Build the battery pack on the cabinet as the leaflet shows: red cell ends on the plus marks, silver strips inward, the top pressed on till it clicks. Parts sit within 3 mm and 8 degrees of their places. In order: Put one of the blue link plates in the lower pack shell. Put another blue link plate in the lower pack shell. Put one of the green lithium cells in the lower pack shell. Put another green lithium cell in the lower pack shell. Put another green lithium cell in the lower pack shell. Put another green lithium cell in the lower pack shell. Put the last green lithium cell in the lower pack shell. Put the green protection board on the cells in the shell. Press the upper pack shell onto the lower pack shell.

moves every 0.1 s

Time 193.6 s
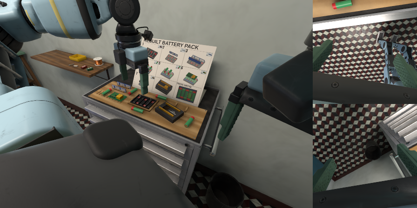C538 R540545275500600500435500576110e595511226 L484560353499600500565501424110e410514334 E550538

hold
hold
B500502501
B500505503
B501508504
B501511505
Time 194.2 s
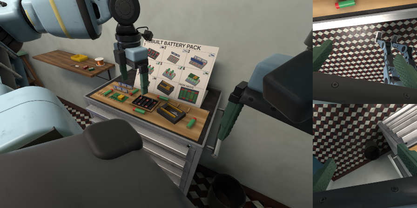C538 R540545275500600500435500576110e595511225 L484560353499600500565501424110e411514334 E550538

B501513506
B501515508
B501517509
B501519510
B501521511
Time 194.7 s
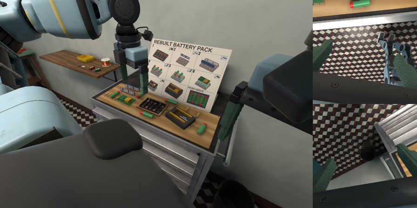C538 R540545275500600500435500576110e595511224 L484560353499600500565501424110e411514334 E550538

B501524512
B502526513
B502528514
B502529515
B501531516
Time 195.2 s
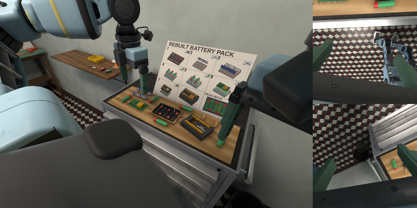C538 R540545275500600500435500576110e596511224 L484560353499600500565501424110e412514333 E550538

B501532517
B502534518
B502535518
B502536518
B502537519
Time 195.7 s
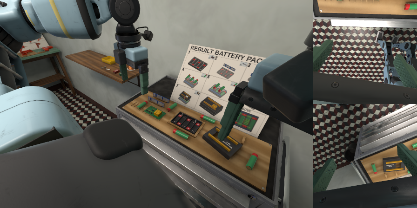C538 R540545275500600500435500576110e596511223 L484560353499600500565501424110e412514333 E550538

B502538520
B502539520
B502540521
B502540521
B502540521
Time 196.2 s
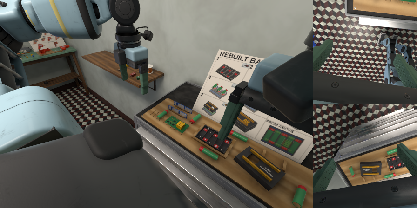C538 R540545275500600499435500576110e596511223 L484561353499600500565501424110e412514333 E550538

B502540520
B502540520
B502540520
B502540521
B502538520
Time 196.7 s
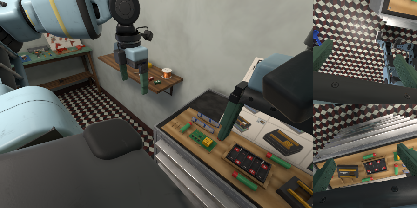C538 R540545275500600499435500576110e596511223 L484560353499600500565501424110e412514333 E550538

B502538520
B502537519
B502537519
B502536518
B502534518
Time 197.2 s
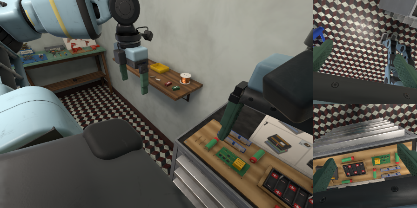C538 R540545275500600499435500576110e596511223 L484561353499600500565501424110e412514333 E550538

B502532517
B502531516
B502529515
B502528514
B501526513
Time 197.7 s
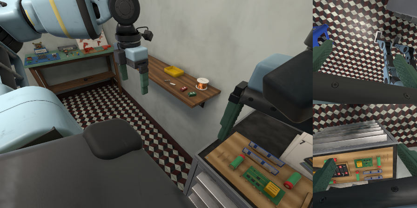C538 R540545275500600499435500576110e596511224 L484560353499600500565501424110e412514333 E550538

B501524512
B501521512
B501519510
B501518509
B501515508
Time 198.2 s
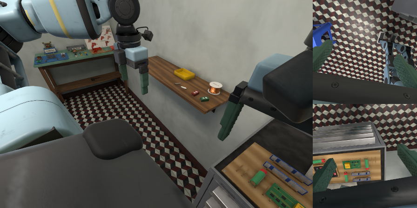C538 R540545275500600500435500576110e595511225 L484560353499600500565501424110e411514334 E550538

B501512507
B501510505
B501508504
B501506503
hold
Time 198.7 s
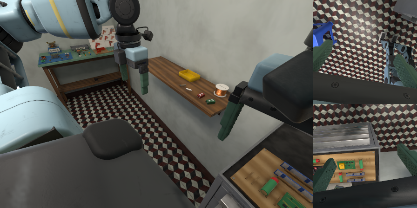C538 R540545275500600499435500576110e595511225 L484561353499600500565501424110e410514334 E550538

hold
hold
E498500
E485499
E461498
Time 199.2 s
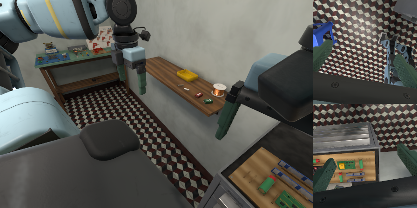C538 R539545277500600500433500574110e595511229 L480560353499600500567501426110e407514331 E548538

E429497
E397495
E372494
E354493
E346493
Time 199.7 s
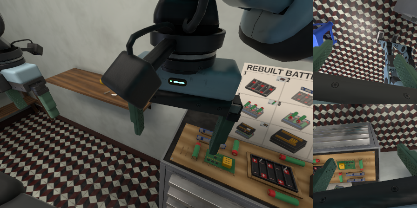C537 R506546289500600500403500523110e579511281 L414561317499600500597501477110e366515258 E513536

E349493
E363493
E385494
E416496
E450497
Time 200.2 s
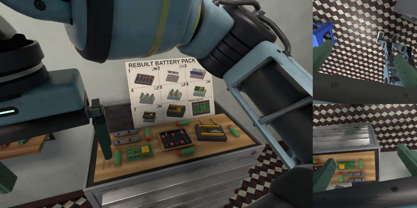C535 R470546278500600500409500459110e532512317 L379562245500600499591501541110e378515169 E476534

hold
hold
hold
hold
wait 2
R500506508500506500491e507495501
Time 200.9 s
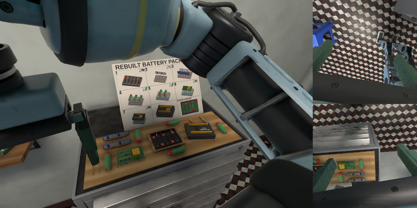C535 R467546276500600500411500454110e528512318 L379562238500600499589501546110e381516162 E473534

R499512518500513500467e514494504
R499522534500523500500e519501509
R498531547500533500460
R498537555500539500472
R498537557500540501462
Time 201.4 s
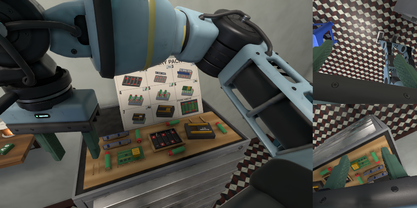C535 R466560296501600500400501501050e537515323 L379562238500600499589501546110e381516162 E473534

R498538557500541501500
R498538556501541500482
R498539557501541500500e507516508
R498538557501541501500
R498538556501540501500
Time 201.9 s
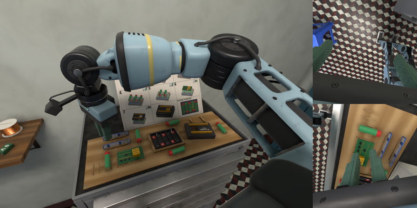C535 R466581327500600500430501571018e542525329 L379562238500600499589501546110e381516162 E473534

R498538552500536500500
R498537540500528500500
R498534525501518501500
R498525512501509501500
R499516503
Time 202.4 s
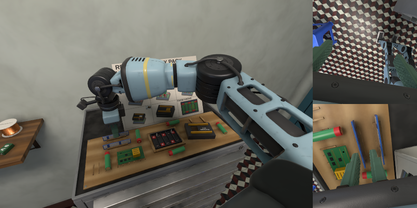C535 R465599345500600499468501595018e540536331 L379562238500600499589501546110e381516162 E473534

R499507500501500500500
hold
hold
hold
R501502495
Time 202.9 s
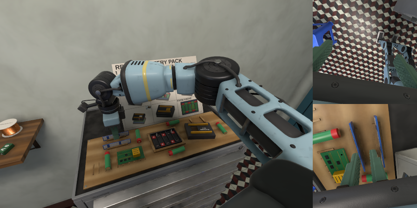C535 R465601345500600500468500595018e540536331 L379562238500600499589501546110e381516162 E473534

R501506491500499500500
R501512492
R500516495
R500515498
R500510499
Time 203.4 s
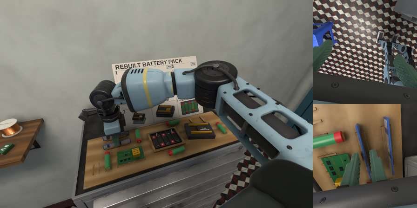C535 R465608342500600500468500595018e540539332 L379562238500600499589501546110e381516162 E473534

R500505499
R500502500500500500481
R500500500
hold
hold
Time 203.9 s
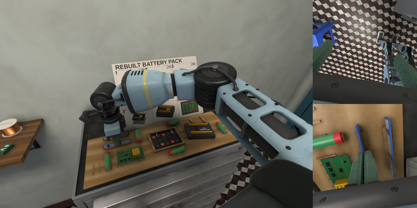C535 R465609342500600500468500595002e540540332 L379562238500600499589501546110e381516162 E473534

R500499500
R500494500
R501487500
R507479503e508485500
R516475506
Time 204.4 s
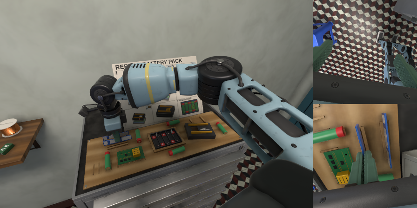C535 R467602342500600500468500595002e542536332 L379562238500600499589501546110e381515162 E473534

R531480512
R545488516
R554495520
R556499521
R556501520
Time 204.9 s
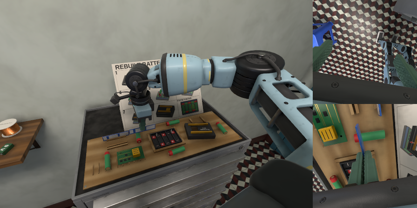C535 R493597352500600500468500595002e564533334 L379562238500600499589501546110e381516162 E473534

R553502519e545502496
R544508516500501499500e535502495
R533513513
R518514507
R506510503500500500500
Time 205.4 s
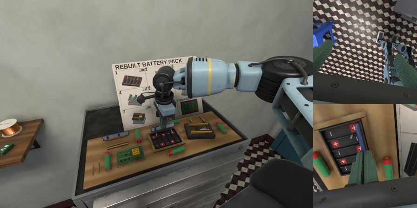C535 R511602358500600500468500595002e582536332 L379562238500600499589501546110e381516162 E473534

R501506500
hold
hold
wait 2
R499501500
R499503500500499500500
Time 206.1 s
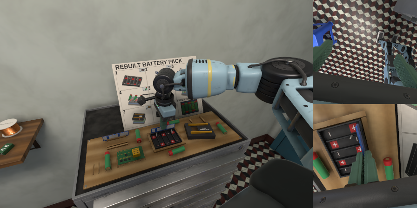C535 R511604358500600500468500595002e582537332 L379562238500600499589501546110e381516162 E473534

R499505500
R499505501
R499505501
R500506500
R500506499
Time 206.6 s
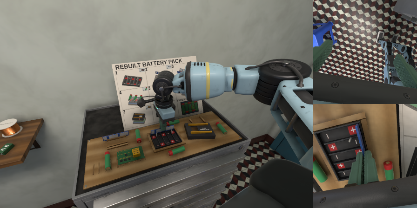C535 R511606358500600500468500595002e581538333 L379562238500600499589501546110e381516162 E473534

R500505500
R500503500
R500502500
hold
hold
R500500500500500500512
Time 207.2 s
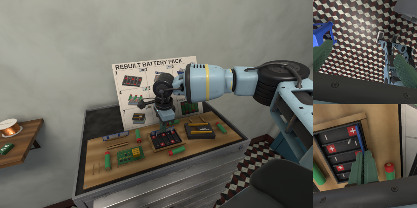C535 R511608358500600500468500595002e581539333 L379562238500600499589501546110e381516162 E473534

hold
hold
hold
R500498500
R499493500
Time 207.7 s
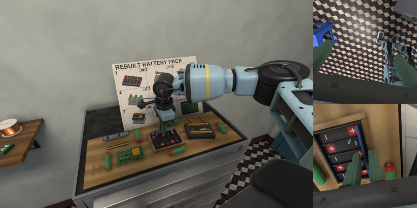C535 R511608358500600500468500595014e581539333 L379562238500600499589501546110e381516162 E473534

R493486499
R481479497
R467478496500500500503
R453485495e457491504
R445495493e448495503
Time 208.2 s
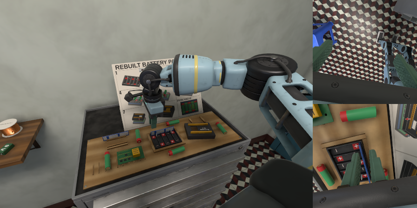C535 R497599357500600500468500595017e569535334 L379562238500600499589501546110e381516162 E473534

R442501492e445499500
R442504493500501500500
R443504493
R451506493500500501503
R465504496
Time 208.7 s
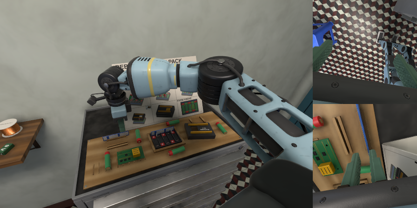C535 R467601353500600499468501595017e540537331 L379562238500600499589501546110e381515162 E473534

R480502498
R492500499
hold
R500500501
hold
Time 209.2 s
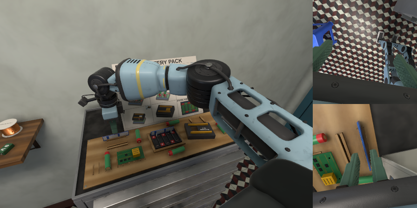C535 R461601353500600500468500595020e534538330 L379562238500600499589501546110e381516162 E473534

hold
hold
R500503499
R500507499501500500500
R500513500
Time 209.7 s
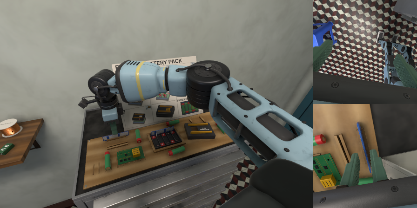C535 R461603352500600501468499595020e534539330 L379562238500600499589501546110e381516162 E473534

R500517500500499499500
R500516500
R500510500500500500500
R500505500
R501502500500500500480
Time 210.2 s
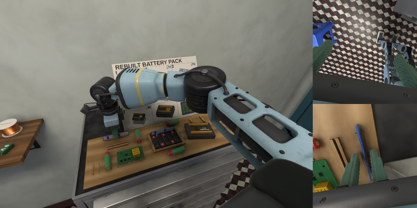C535 R461609352500600500468500595020e534542330 L379562238500600499589501546110e381516162 E473534

hold
hold
hold
R499499500
R500495500
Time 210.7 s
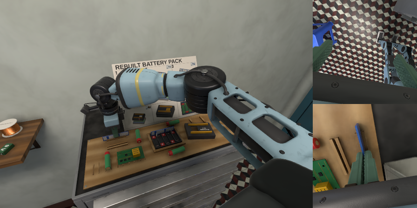C535 R461609352501600500468500595002e534542330 L379562238500600499589501546110e381516162 E473534

R500489500500501500500
R503480500500505500500
R507475499500510500500
R513479497500521500500
R520487496500532500500
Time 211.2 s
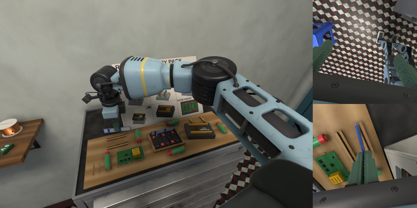C535 R466599351500600501491499600002e538536331 L379562238500600499589501546110e381516162 E473534

R524494496500539501500e525487505
R526498496499542501500e526487504
R526500495499544500500
R526499495499544500500
R526500495500544500500
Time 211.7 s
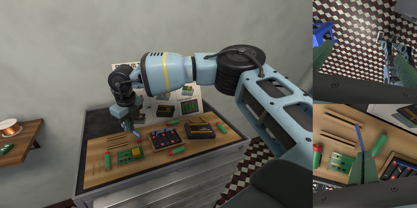C535 R480597349500600500565500576002e552530333 L379562238500600499589501546110e381516162 E473534

R527500495500544500500
R527500495500543500500
R526500495499543500500
R526500495499544500500e524491497
R526500495499544500500e525491496
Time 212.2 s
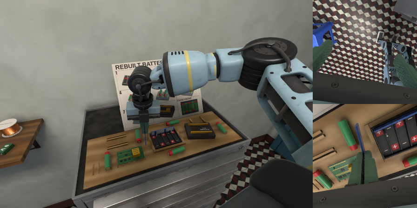C535 R494598346500600500600500504002e566526332 L379562238500600499589501546110e381516162 E473534

R526499495500543500500e526491495
R527500495500543500500e524493495
R526500495500544500500e524493494
R526501495499544500500
R526501496499543500500
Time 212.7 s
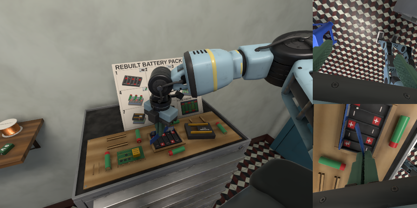C535 R508598343500600500571500429002e580523329 L379562238500600499589501546110e381516162 E473534

R525504496499541500500
R520508497500533500500
R514513497500523500500
R507513498500513500500
R503510500e500500500
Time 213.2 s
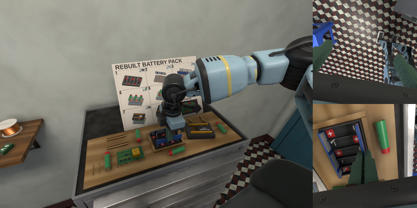C535 R516603342500600500532500405002e588524327 L379562238500600499589501546110e381516162 E473534

hold
hold
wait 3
R499501499
R499502499
R499504500
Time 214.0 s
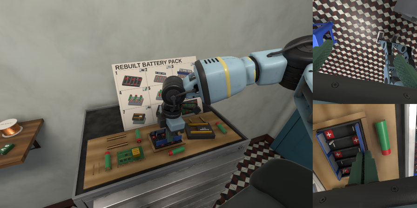C535 R516604342500600500532500405002e587524328 L379562239500600499589501546110e381516162 E473534

R499506500
R500506500
R500505500
R500505500
R500505500
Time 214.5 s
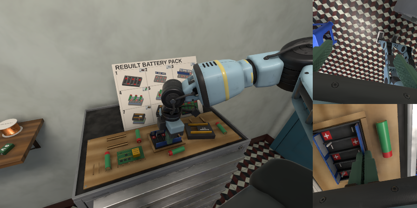C535 R516607342500600499532500405002e587526328 L379562239500600499589501546110e381516162 E473534

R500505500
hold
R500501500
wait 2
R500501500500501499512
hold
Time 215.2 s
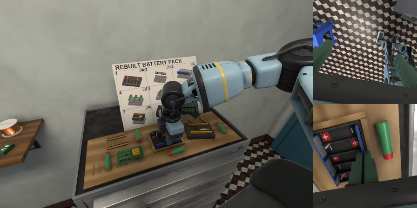C535 R516608342500600500532500405002e586526329 L379562239500600499589501546110e381516162 E473534

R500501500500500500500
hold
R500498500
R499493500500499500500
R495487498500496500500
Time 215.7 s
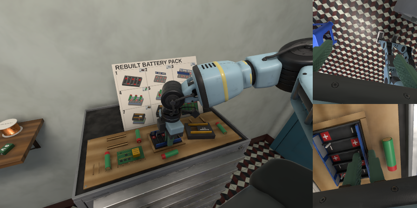C535 R516607342500600499533500405014e586526328 L379562239500600499589501546110e381516162 E473534

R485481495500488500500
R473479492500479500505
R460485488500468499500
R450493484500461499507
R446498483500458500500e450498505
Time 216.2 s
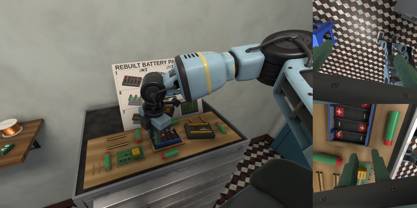C535 R499599337501600500571499430025e572523331 L379562239500600499589501546110e381516162 E473534

R445500482500456501504
R446502482501456501500
R447505483501457500500
R449508484500459500500
R455508486500464501500
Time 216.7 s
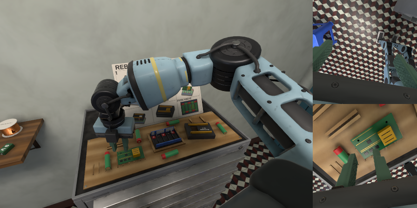C535 R470601327501600500600499504029e544527330 L379562238500600499589501546110e381515162 E473534

R467505489500473501500
R481502494500484501500
R492501498501493501500
R498500499
R500500500500500500500
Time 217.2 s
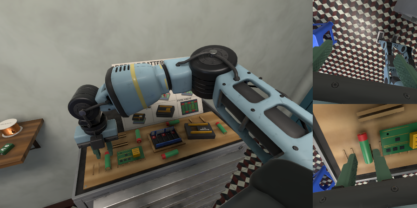C535 R460602324500600500595500531029e535530328 L379562238500600499589501546110e381516162 E473534

hold
hold
R501503500500499500500
R502507501
R501514501
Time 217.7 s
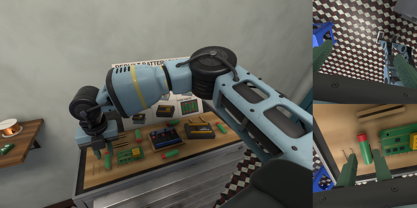C535 R460604324500600500595500532029e535531329 L379562238500600499589501546110e381516162 E473534

R500518500
R500517500
R501511500
R500505500
R500502500500499500471
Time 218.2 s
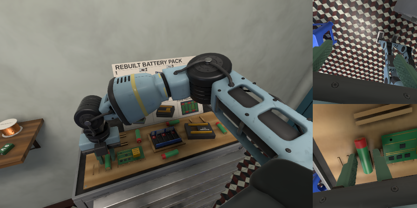C535 R461611324500600500595500532029e534534329 L379562238500600499589501546110e381516162 E473534

hold
R500500500500500500500
hold
R500499500
R500494500
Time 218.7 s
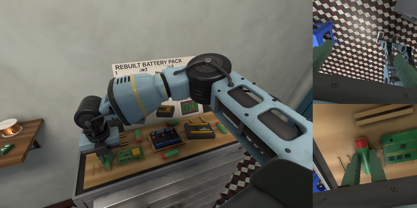C535 R461611324500600500594500533017e534534329 L379562238500600499589501546110e381516162 E473534

R501487500
R506479503e509486500
R515475508e515482501
R529481515
R541490522
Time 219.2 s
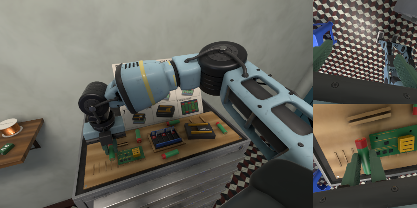C535 R467601328500600500594500533017e542528330 L379562238500600499589501546110e381516162 E473534

R549496526
R552498528
R552500528501501500500
R549501526
R541503522
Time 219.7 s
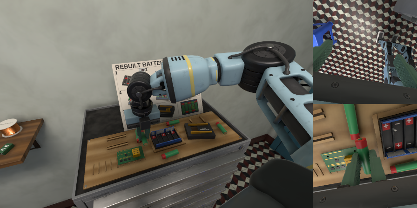C535 R494600342499600501595501532017e569529333 L379562238500600499589500546110e381516162 E473534

R530506516e526501497
R516506508e512500498
R506504503
hold
hold
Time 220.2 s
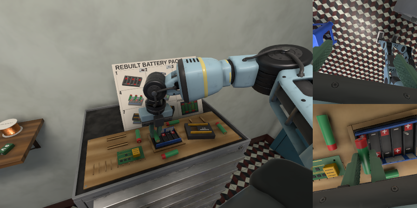C535 R503603347499600501595500532017e577530332 L379562239500600499589501546110e381516162 E473534

hold
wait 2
R500501500
R500503501
R500505501
R500506500
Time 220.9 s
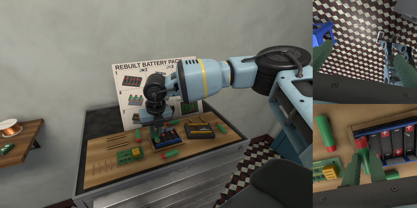C535 R503604347499600501595500532017e576530332 L379562239500600499589501546110e381516162 E473534

R500506500
R500505500
R500505500
R500506500
R500506500
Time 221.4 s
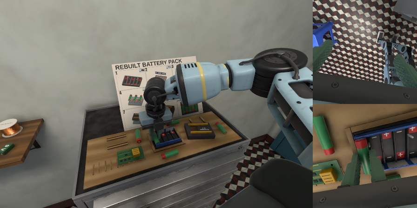C535 R503607347499600501595500532017e576532333 L379562239500600499589501546110e381516162 E473534

R500506500
R500505500
R500504500
hold
hold
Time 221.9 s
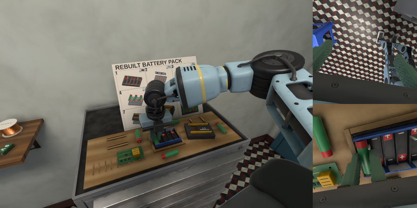C535 R503609347499600501595500532017e576533333 L379562239500600499589501546110e381516162 E473534

R500500500500500500510
R500500500500500500508
hold
R500496500
R500490500500499500500
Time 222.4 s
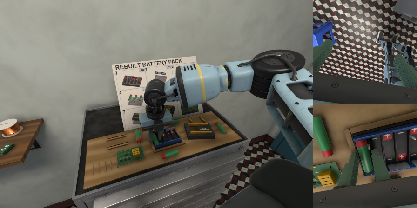C535 R503608347499600501595500532025e576533333 L379562239500600499589501546110e381516162 E473534

R503482503500494500500
R507477508500486499500
R511480516500474499500
R516487522500464500503
R520495525500458500500e513503498
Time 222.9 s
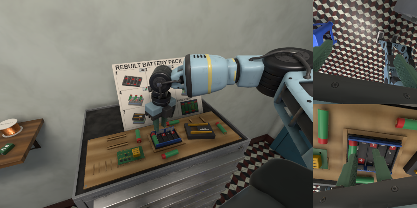C535 R509599355499600501571500570028e580531332 L379562239500600499589501546110e381516162 E473534

R520498527500456499500
R519501527500455499500
R519504526500454499500
R520507526501456499500
R519509525501458500500
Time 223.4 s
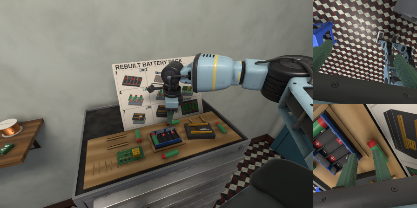C535 R519601369500600500496500600028e585535331 L379562238500600499589501546110e381516162 E473534

R515508519500466500500
R510505513500477499500e500500500
R505501507501488499500e499497500
hold
R500500500500499500500
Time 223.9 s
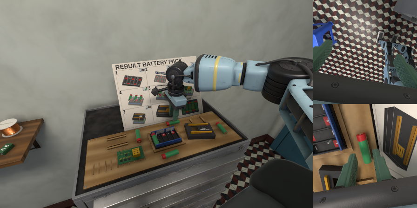C535 R523602373500600500467500594028e586537331 L379562238500600499589501546110e381516162 E473534

R500500500
hold
hold
R500502500
R500505500
R500512500
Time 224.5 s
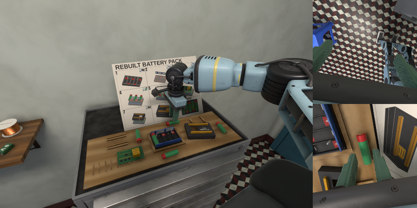C535 R523604373500600500467500594028e586537331 L379562238500600499589501546110e381516162 E473534

R500518500
R500518500
R500512500
R500507500
R500503500500500500472
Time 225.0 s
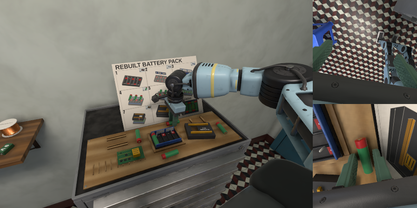C535 R523611373500600500467500594028e586540332 L379562238500600499589501546110e381516162 E473534

hold
hold
hold
hold
R500496500
R500490500
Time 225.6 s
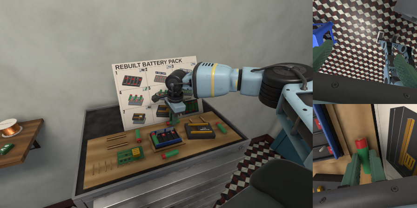C535 R523610373500600500467500594017e586540332 L379562238500600499589501546110e381516162 E473534

R499482498500504500500
R498475495500510500500
R496477489500520500500
R493485483500532501500
R491494480499539501500e501491498
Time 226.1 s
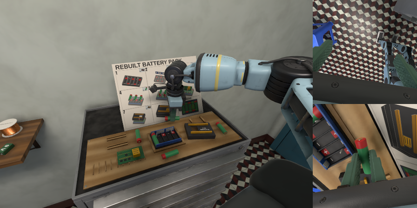C535 R521600368500600500504500600017e587536331 L379562238500600499589501546110e381516162 E473534

R491498478499543501500
R490499477500545500500
R491501477500546500500
R490500477500545501500
R490500477499544501500e497491499
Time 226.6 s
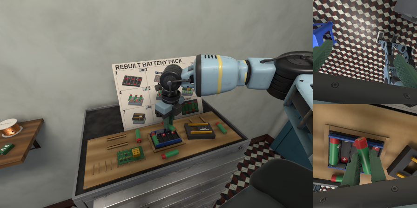C535 R516600355500600501577500564017e587533330 L379562238500600499589501546110e381516162 E473534

R492502481499537500500e495493500
R494505486500529500500e498497500
R497506492500517500500
R499504497500507500500
hold
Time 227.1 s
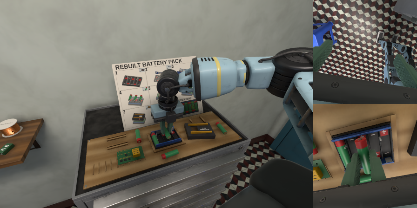C535 R513602350500600500595500532017e586531330 L379562238500600499589501546110e381516162 E473534

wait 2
R500500500
R500501499499500500500
R500503499
R500504500
R500505500
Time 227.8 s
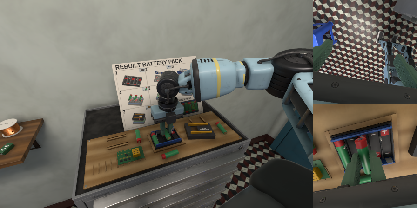C535 R513603350500600500595500532017e586532330 L379562238500600499589501546110e381516162 E473534

R500506500
R500506500
R500505500499500500500
R500505500
R500506500
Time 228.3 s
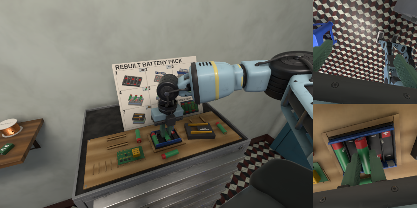C535 R513606350500600499595500532017e585533331 L379562238500600499589501546110e381516162 E473534

R500506500
R500506500
R500505500
R500504500
R500503500
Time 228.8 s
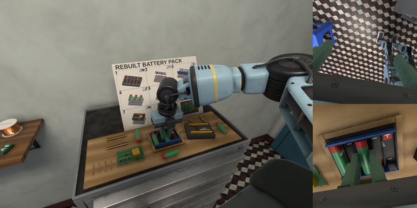C535 R513609350500600499595500532017e585534331 L379562238500600499589501546110e381516162 E473534

hold
hold
R500500500500500500510
R500500500500500500508
hold
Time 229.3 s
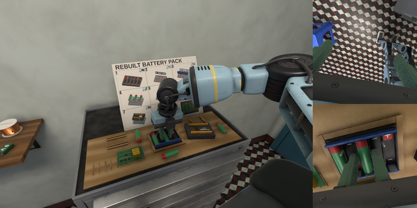C535 R513610350500600499595500532025e585535331 L379562238500600499589501546110e381516162 E473534

hold
R500499500
R500494500
R502488500
R510480502
R521477505500501500500
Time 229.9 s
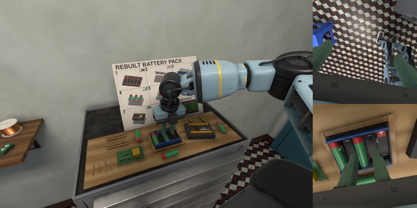C535 R516603351500600499595500532025e587533330 L379562238500600499589501546110e381516162 E473534

R534481508500502500500
R546489510500503500503e538501484
R552495512500504500500e540503481
R553499512500503500500
R553500512500503499500
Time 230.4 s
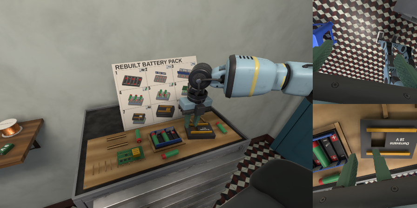C535 R542599356499600499596501527028e607534321 L379562238500600499589501546110e381516162 E473534

R554501512500504499500
R554503512501504500500
R553506512501503500500
R550508511500503499500
R544508509500503499500
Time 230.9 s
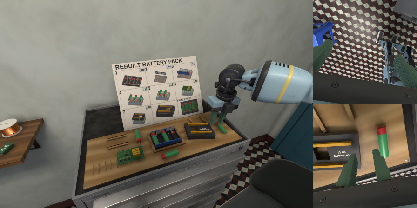C535 R570601362500600500598500520028e623542309 L379562238500600499589501546110e381516162 E473534

R532505507
R519502505500501500500
R508501502
hold
hold
hold
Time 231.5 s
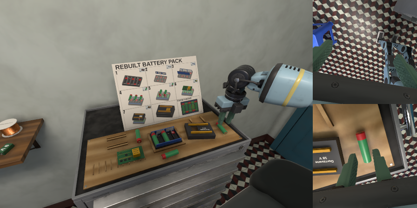C535 R578602364499600500598501519028e627545305 L379562238500600499589501546110e381516162 E473534

hold
hold
R499500500
hold
R499500500
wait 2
R500503501
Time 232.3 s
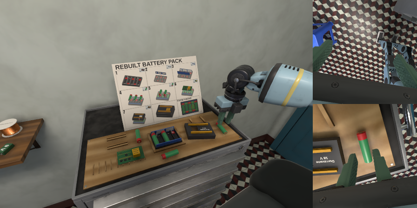C535 R577603364500600500598501519028e627545305 L379562238500600499589501546110e381516162 E473534

R500507502500499499500
R500513502
R500518501
R501517500
R501511500
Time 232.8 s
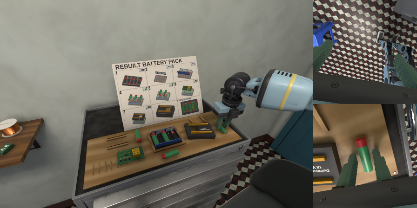C535 R577610364501600500598500520028e626546306 L379562238500600499589501546110e381516162 E473534

R500505500
hold
hold
R500500500500500500472
hold
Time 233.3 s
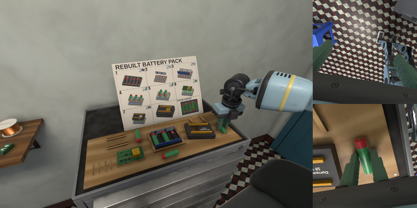C535 R577611364500600500598500520018e626546306 L379562238500600499589501546110e381516162 E473534

hold
hold
R500499500
R500495500e501496499
R499489500e501495499
R494480499e499493501
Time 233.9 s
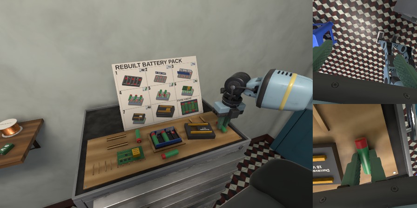C535 R577608364500600500598500520017e626545306 L379562238500600499589501546110e381516162 E473534

R487476497500499500500
R473478495501498500500
R460487492500497500500
R451494490500496500500
R447498489500496500500
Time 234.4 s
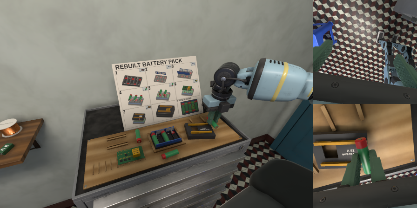C535 R561600361501600501597499524017e619539312 L379562238500600499589501546110e381515162 E473534

R446500488500496501500
R446500489500497501500e467485522
R447501489501497501500
R449501489501496501500
R460504491500497500500
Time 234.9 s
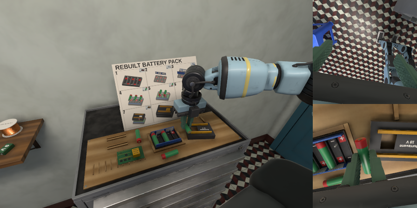C535 R532600355500600501595499530017e601533324 L379562239500600499589501546110e381515162 E473534

R472505495500498500500
R485505497
R496503499
R500502500
hold
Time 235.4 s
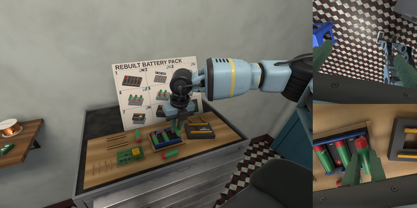C535 R524602354500600501595499532017e595533327 L379562239500600499589501546110e381516162 E473534

hold
hold
hold
R500500500499500500500
R500502500
R499504500
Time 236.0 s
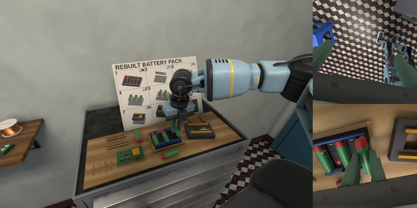C535 R524603354500600500595500532017e595533327 L379562239500600499589501546110e381516162 E473534

R500505500
R500506500
R500506500
R500506500
R500505500
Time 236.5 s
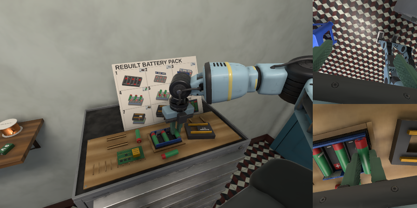C535 R524606354500600501595500532017e594535328 L379562239500600499589501546110e381516162 E473534

R500505500
R500505500
R500506500
R500505500
R500503500e499498500
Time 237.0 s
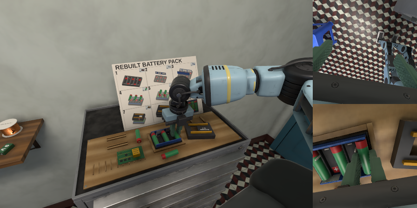C535 R524609354500600500595500532017e594536328 L379562239500600499589501546110e381516162 E473534

hold
R500500500
hold
hold
R500500500500500500510
R500500500500500500508
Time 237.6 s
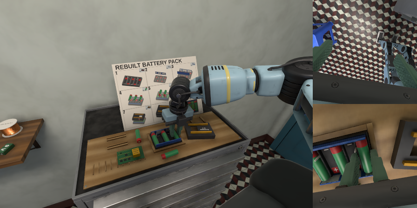C535 R524609354500600501595500532027e594535328 L379562239500600499589501546110e381516162 E473534

hold
hold
R500499500
R500495500
R500489499500501500500
R499481496500508500500
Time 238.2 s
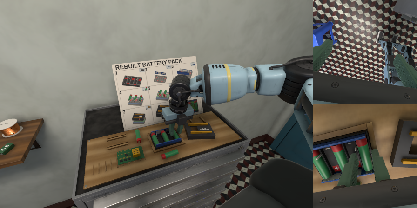C535 R524607354500600501595500532025e594535328 L379562239500600499589501546110e381516162 E473534

R497477491500516501500
R495481485500527501500
R494488480499537500503e498488498
R493495477499541500500
R492499477500543500500
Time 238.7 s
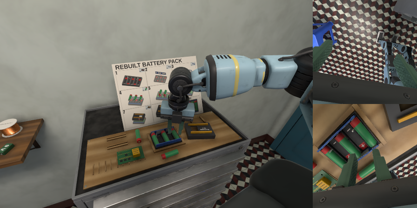C535 R521599345500600500597500478028e594529326 L379562238500600499589501546110e381516162 E473534

R492503477500544500500
R493505476499544501500
R493508477499541501500e494495501
R493509479500539500500
R495506485500530500500
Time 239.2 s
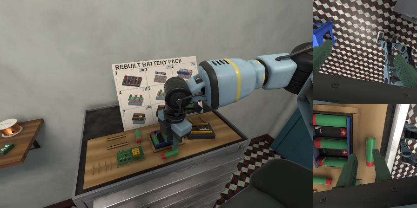C535 R517602333500600501553501415028e591527327 L379562238500600499589501546110e381516162 E473534

R497503490499518500500
R499501495499508500500
R500500499500503500500
hold
R500500500
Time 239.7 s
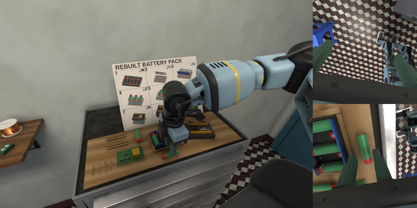C535 R516603330500600500537500407028e590527327 L379562238500600499589501546110e381516162 E473534

hold
R499503500500499501500
R499507500499499501500
R500514500
R500519500
R500517500
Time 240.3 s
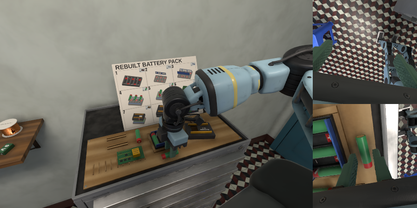C535 R516608330500600499538500408028e590530328 L379562238500600499589501546110e381516162 E473534

R500511500
R500506500
R500502500500499500472
hold
hold
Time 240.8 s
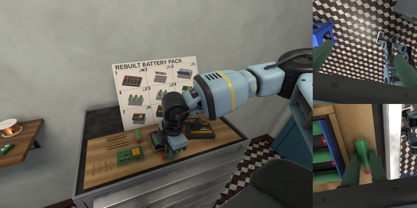C535 R516611330500600499539500408017e589531329 L379562238500600499589501546110e381516162 E473534

hold
R500499500
R500494500e499495499
R500488501e500493498
R500481502500496500500e504490496
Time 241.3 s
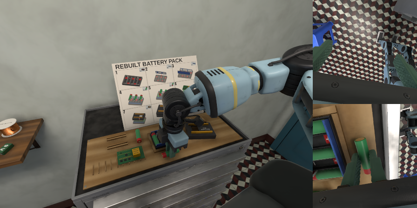C535 R517607330500600499540500408017e589529328 L379561238500600499589501546110e381516162 E473534

R500475505500490500500
R501479511500479500500
R502489516500468499500
R502494520501461499500
R502498521501458500500
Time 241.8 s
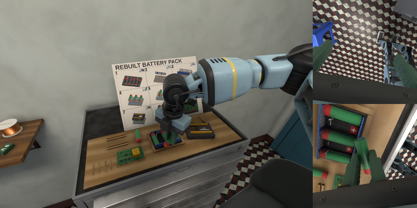C535 R517600338500600500581500441017e591528328 L379562239500600499589501546110e381516162 E473534

R502500522500457500500e502504501
R503500522500456500500e499502501
R502500521501457500500
R502500521501458500500
R502505517501466499500
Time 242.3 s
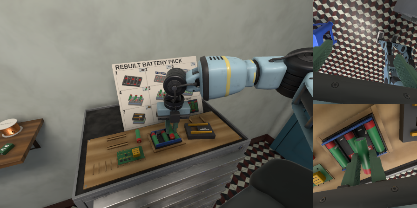C535 R518600349500600500599500516017e591531328 L379562238500600499589501546110e381516162 E473534

R501506512501476500500
R500505506500487500500
R500504502500495500500
R500502500
hold
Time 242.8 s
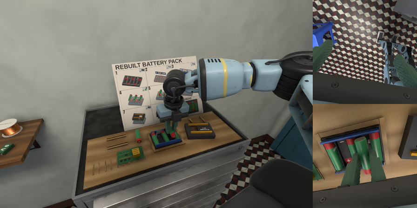C535 R518603352500600500595500532017e590533329 L379562238500600499589501546110e381516162 E473534

hold
hold
R501500500501500500500
R501502500
R501504500
R500506500
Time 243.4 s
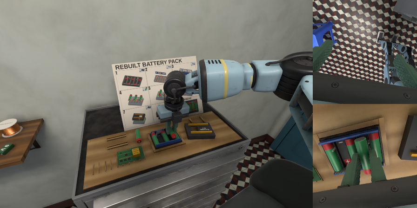C535 R519604352500600501595500532017e590533329 L379562238500600499589501546110e381516162 E473534

R500506500
R500506500
R500505500
R500505500
R500504500
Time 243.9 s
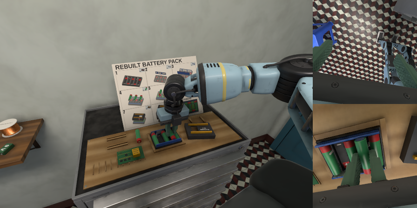C535 R519607352500600501595500532017e590534329 L379562238500600499589501546110e381516162 E473534

hold
hold
R500500500500500500510
R500500500500500500508
hold
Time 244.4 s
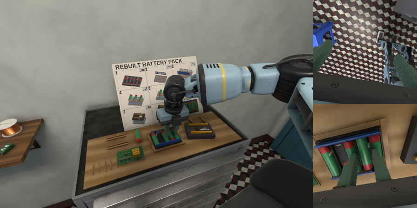C535 R519607352500600501595500532025e590534329 L379562238500600499589501546110e381516162 E473534

R499497500
R497492500
R488485500500501500500
R475481500500502500503e478487504
R462485501500504500500e465488507
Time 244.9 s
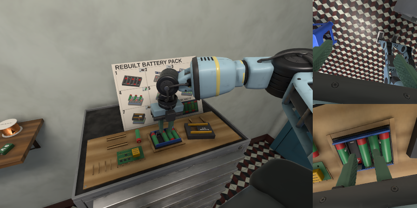C535 R511601352500600501595500530028e585531330 L379562238500600499589501546110e381516162 E473534

R451494501500505500500e454495509
R448503501499504500500e450500508
R450506501500504500500
R461506500500504500500
R473503500
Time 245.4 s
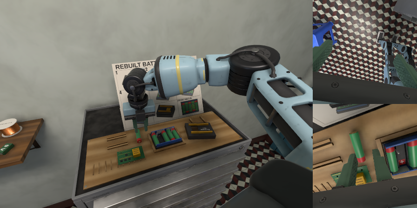C535 R487602352501600500597499523028e561530333 L379561238500600499589501546110e381515162 E473534

R487501500500501501500
R496500500
hold
hold
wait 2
R500503501
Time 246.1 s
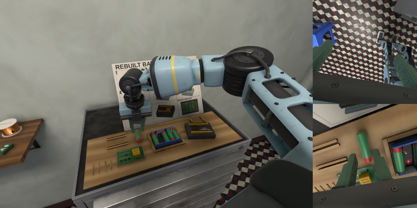C535 R485602352500600500597500522028e558531333 L379562238500600499589501546110e381516162 E473534

R500508502500499500500
R500515501
R500519501
R500517500
R500511500
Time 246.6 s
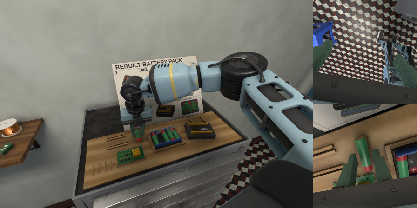C535 R485609353500600500597500523028e557535334 L379562238500600499589501546110e381516162 E473534

R500505500
hold
hold
R500501500500500500472
hold
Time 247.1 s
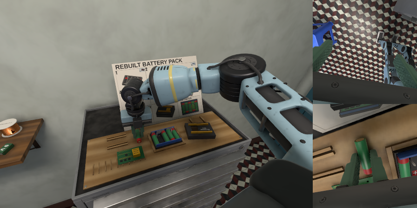C535 R485611353500600500597500523018e557536334 L379561238500600499589501546110e381516162 E473534

R500500500
hold
R500498500
R500494500
R502486500
R505479499500499500500
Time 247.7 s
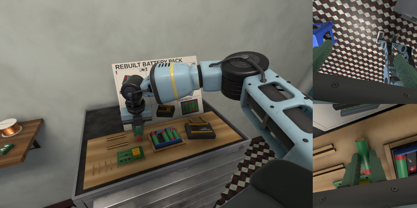C535 R485606353500600500597500523017e557534334 L379561238500600499589501546110e381516162 E473534

R513477497500498500500
R526482495500497500500
R536489494500496500500e537489496
R542497492500496500500
R538501492500496500500
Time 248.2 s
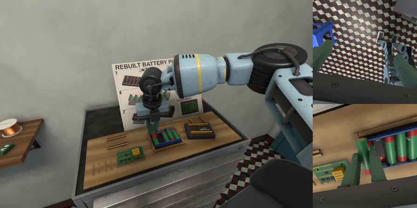C535 R502600350499600501596501529017e573529332 L379562238500600499589501546110e381516162 E473534

R529506494500497499500
R517506497500498499500
R507504499500499500500
R501502500
hold
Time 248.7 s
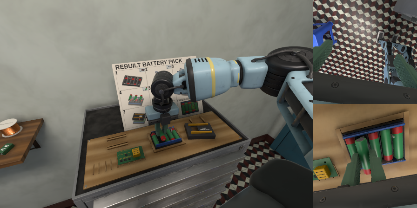C535 R508602348499600501595500532017e582531331 L379562238500600499589501546110e381516162 E473534

hold
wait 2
R499501501500499500500
R499502501
R500504501
R500505500
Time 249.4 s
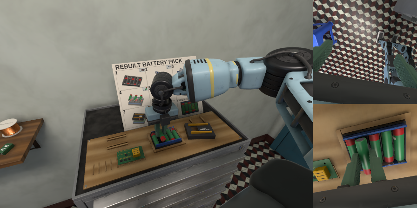C535 R508604349499600501594500533017e581531331 L379562238500600499589501546110e381516162 E473534

R500506500
R500506500
R500505500501500500500
R500505500
R500504500
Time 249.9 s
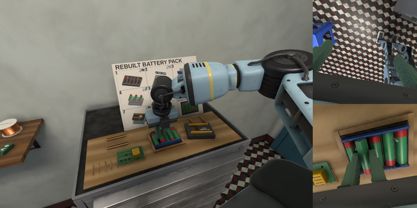C535 R508607349499600502594500533017e581532332 L379562238500600499589501546110e381516162 E473534

R500503500
hold
hold
hold
R500500500500500500510
R500500500500500500508
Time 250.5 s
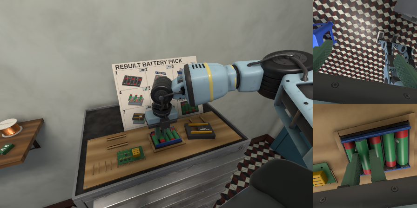C535 R508607349499600502594500533023e581533332 L379562238500600499589501546110e381516162 E473534

hold
hold
R500499500
R499495499
R495489496
R487483491
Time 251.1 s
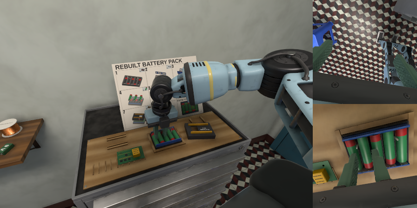C535 R507605348499600502594500533025e580532331 L379562238500600499589501546110e381516162 E473534

R478483484499501500508
R469489476
R464498473499501499505e465491502
R464504473
R470505478500501500500
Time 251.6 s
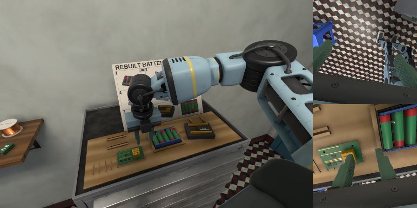C535 R491601336500600501595499531038e565528333 L379562239500600499589501546110e381516162 E473534

R480505484
R489501492
R495500497
hold
hold
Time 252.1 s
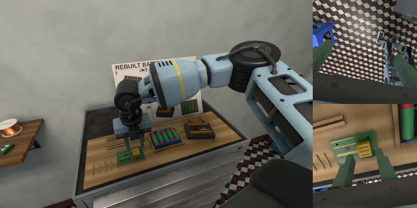C535 R485602332500600501595499531038e559528333 L379562239500600499589501546110e381516162 E473534

R500503499499500500500
R500507499
R500512500
R500516500
R500515500
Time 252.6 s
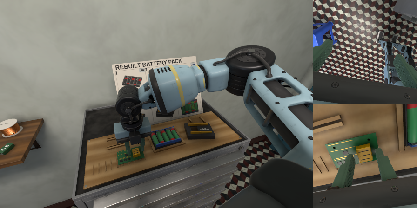C535 R485608332501600500595500531038e558531333 L379562239500600499589501546110e381516162 E473534

R500510500
hold
R500501500
R500500500500500501462
hold
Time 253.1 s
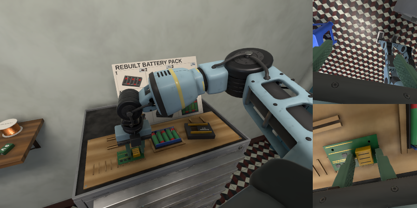C535 R485610332500600500595500531029e558532334 L379562239500600499589501546110e381516162 E473534

hold
hold
R500499500
R500495500
R501489500
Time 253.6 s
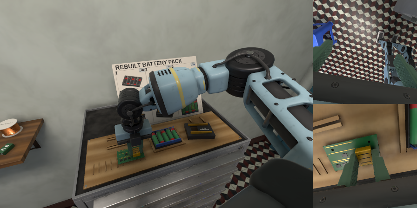C535 R485608332500600500595500531024e559532334 L379562239500600499589501546110e381516162 E473534

R504482502
R510477506
R522480513
R533488520500499500500e533494497
R542495525
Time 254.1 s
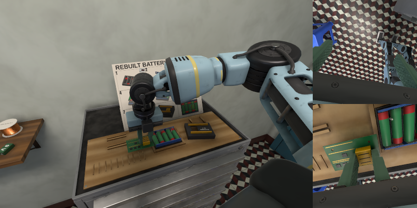C535 R496599338499600500595501532024e569528332 L379562239500600499589501546110e381516162 E473534

R546498527
R545500526
R542502524
R532504519
R520505512
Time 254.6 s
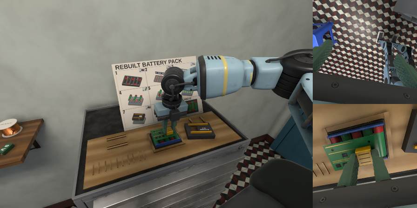C535 R517600350499600500595501532024e589531329 L379562238500600499589501546110e381516162 E473534

R509504506
R503503502
hold
hold
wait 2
R499500500500499500500
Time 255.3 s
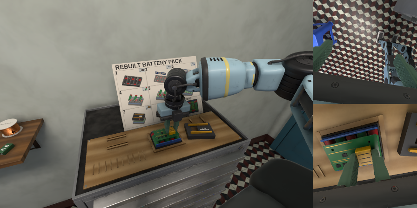C535 R519601351499600500595501532024e591532329 L379562238500600499589501546110e381516162 E473534

R499501500
R499504499
R500506499e499498500
R500506500
R500505500
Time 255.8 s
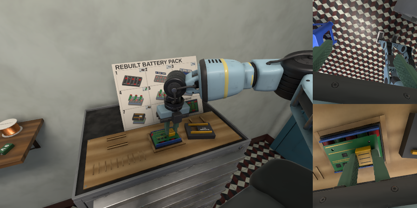C535 R518603351499600500595501532024e591532329 L379562238500600499589501546110e381516162 E473534

R500505500
R500503500
R500501500
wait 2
R500500500500500500511
hold
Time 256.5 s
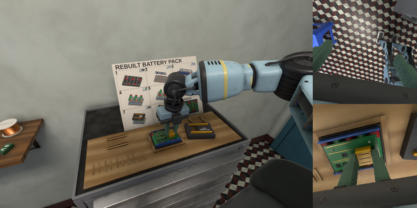C535 R519605351499600500595501532030e590533329 L379562238500600499589501546110e381516162 E473534

hold
hold
R500499500
R500496500
R502492501500497500504
R509487503500489499500
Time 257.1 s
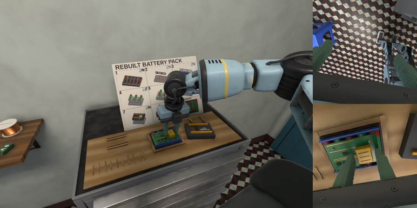C535 R519603351499600500594501534038e591532329 L379562238500600499589501546110e381516162 E473534

R518486505500480499522
R529491508500469500500
R536497510500460500530
R540500512501455500500
R539501511501455499518e528506485
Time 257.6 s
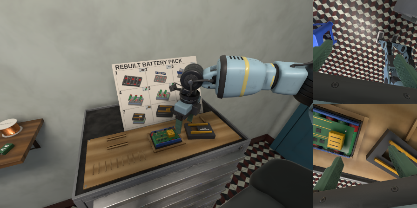C535 R534599355499600500557500582083e604535323 L379562238500600499589501546110e381516162 E473534

R538502511500456499500
R534501510500460499500
R525501507500471499500
R515501505500482500500
R506501502500492500500
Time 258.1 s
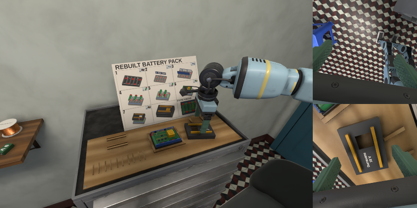C535 R550599360499600500499500600092e614538317 L379562238500600499589501546110e381516162 E473534

hold
R500500500
hold
hold
R501502500
R501506500
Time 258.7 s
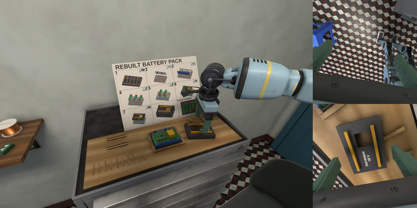C535 R551600360499600500497500600092e614539317 L379562238500600499589501546110e381516162 E473534

R502512499500499499500
R501517499
R500519500500500500500
R500518500
R500513500
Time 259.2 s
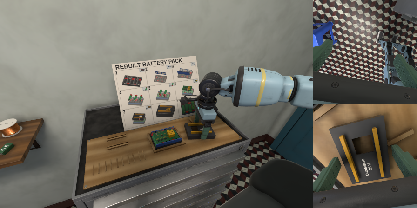C535 R551609360500600500496500600092e614541317 L379562238500600499589501546110e381516162 E473534

R500508500
hold
R500501500500500500460
R500500500500500500460
R500500500500500500460
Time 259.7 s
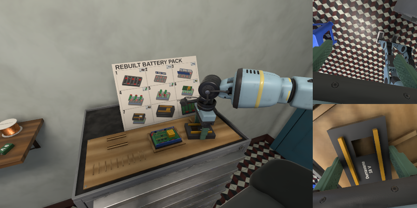C535 R551610360500600500496500600079e614542318 L379562238500600499589501546110e381516162 E473534

R500500500500500500490
R500499500500500500490
R500494500500500500490
R500487500500501500500e500493499
R498478499500505500500
R494472498500512500500
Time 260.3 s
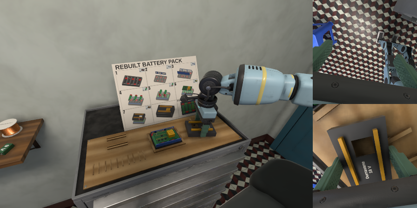C535 R551605360500600500500500600079e614540317 L379562238500600499589501546110e381516162 E473534

R489475497500523500500
R484482496500533500500
R481491496500539500500e488490507
R480497495500542501500
R480499495500543501500
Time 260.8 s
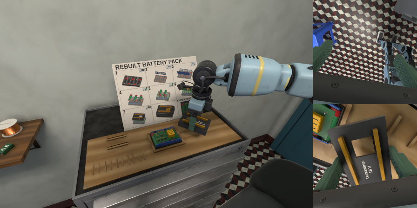C535 R542597358500600500557500582079e609535320 L379562238500600499589501546110e381516162 E473534

R481500494500543501500
R481500495500542500500
R480500495500542500500e485491507
R480500495500543501500
R481500495500543501500
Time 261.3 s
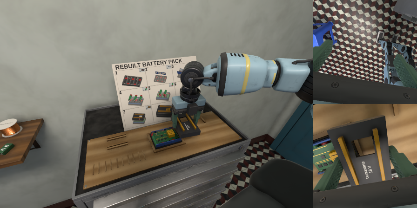C535 R532597355500600500599500515079e601532324 L379562238500600499589501546110e381516162 E473534

R481500495500542501500
R480500495500543500500e483491506
R480500495500543500500
R480500495500543500500
R481501495500543501500
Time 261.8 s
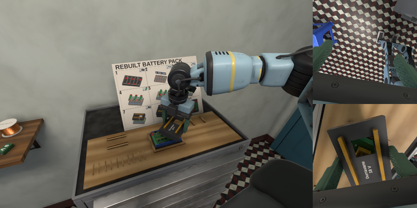C535 R521597352501600500579500439079e592529327 L379562238500600499589501546110e381516162 E473534

R482503495500541501500
R484507496499535501500e484495504
R488509497499527500500e487496503
R493508498500516500500
R497506499500507500500
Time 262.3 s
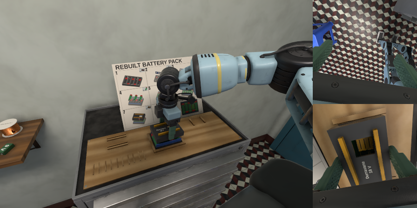C535 R514601350500600500534499406079e585528329 L379562239500600499589501546110e381516162 E473534

hold
hold
hold
R500500500
R500502500
R500503500
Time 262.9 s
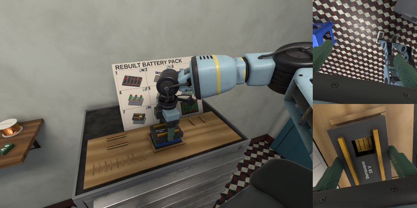C535 R513602350500600499532499405079e585528330 L379562239500600499589501546110e381516162 E473534

R500504500
R499505499500501500500
R499506499
R500506500
R500506500
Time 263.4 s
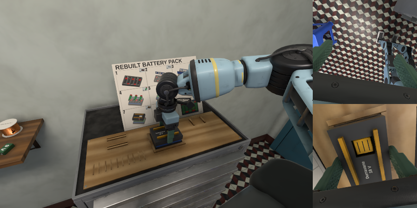C535 R513605350500600499531499405079e584529330 L379562239500600499589501546110e381516162 E473534

R500505500
R500505500
R500505500
R500504500
hold
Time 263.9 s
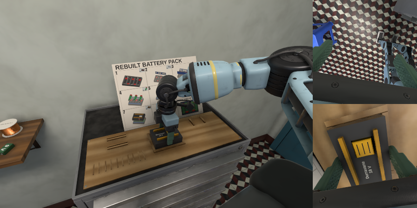C535 R513607350500600499531499405079e584530331 L379562239500600499589501546110e381516162 E473534

hold
R500502500
R500505500
R500508500
R500510500
R500512500
R500513500
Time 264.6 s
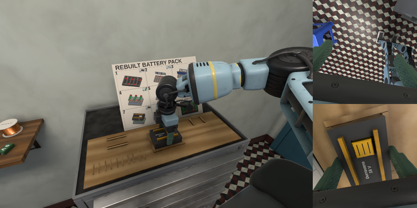C535 R513608351500600499531499405079e583531331 L379562239500600499589501546110e381516163 E473534

R500513500
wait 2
R500502501
R500503500
R500502500
R500501500500500500511
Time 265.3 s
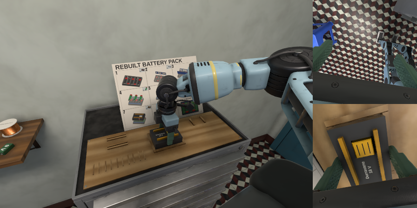C535 R513607350500600499531499405079e584531331 L379562238500600499589501546110e381516162 E473534

R500500500
hold
hold
R500499500
R500496500
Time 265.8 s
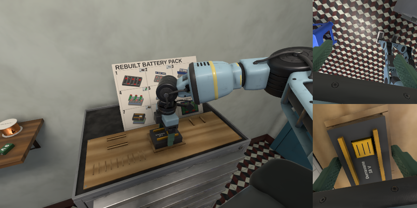C535 R513607350500600499531499405090e584531331 L379562238500600499589501546110e381516162 E473534

R500490500
R503480500
R508472500
R520466500
R532466500
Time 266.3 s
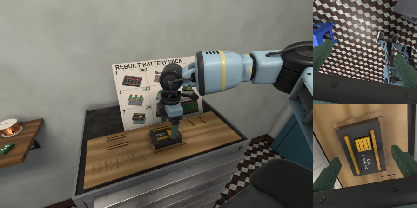C535 R517595350500600499531499405090e589527328 L379562238500600499589501546110e381516162 E473534

R542469501
R545475500e538500482
R535485500e528501485
R521493500e516502490
R510499501
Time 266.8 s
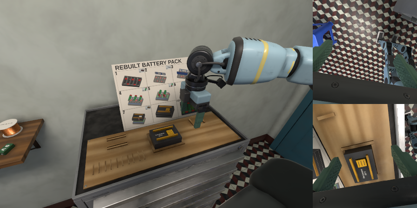C535 R536584351500600499532499405090e606527320 L378562239500600499589501546110e381516163 E473534

hold
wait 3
R500500500
hold
R501500500
hold
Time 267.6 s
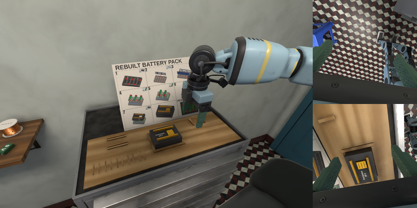C535 R537584351500600499532499405090e607527319 L379562239500600499589501546110e381516162 E473534

hold
hold
hold
hold
hold
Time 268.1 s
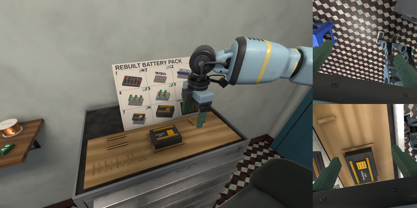C535 R537584351500600499532499405090e607527319 L379562239500600499589501546110e381516162 E473534

hold
hold
hold
hold
hold
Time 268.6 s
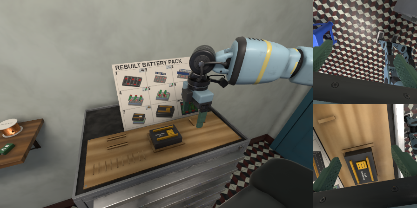C535 R537584351500600499532499405090e607527319 L379562239500600499589501546110e381516162 E473534

done
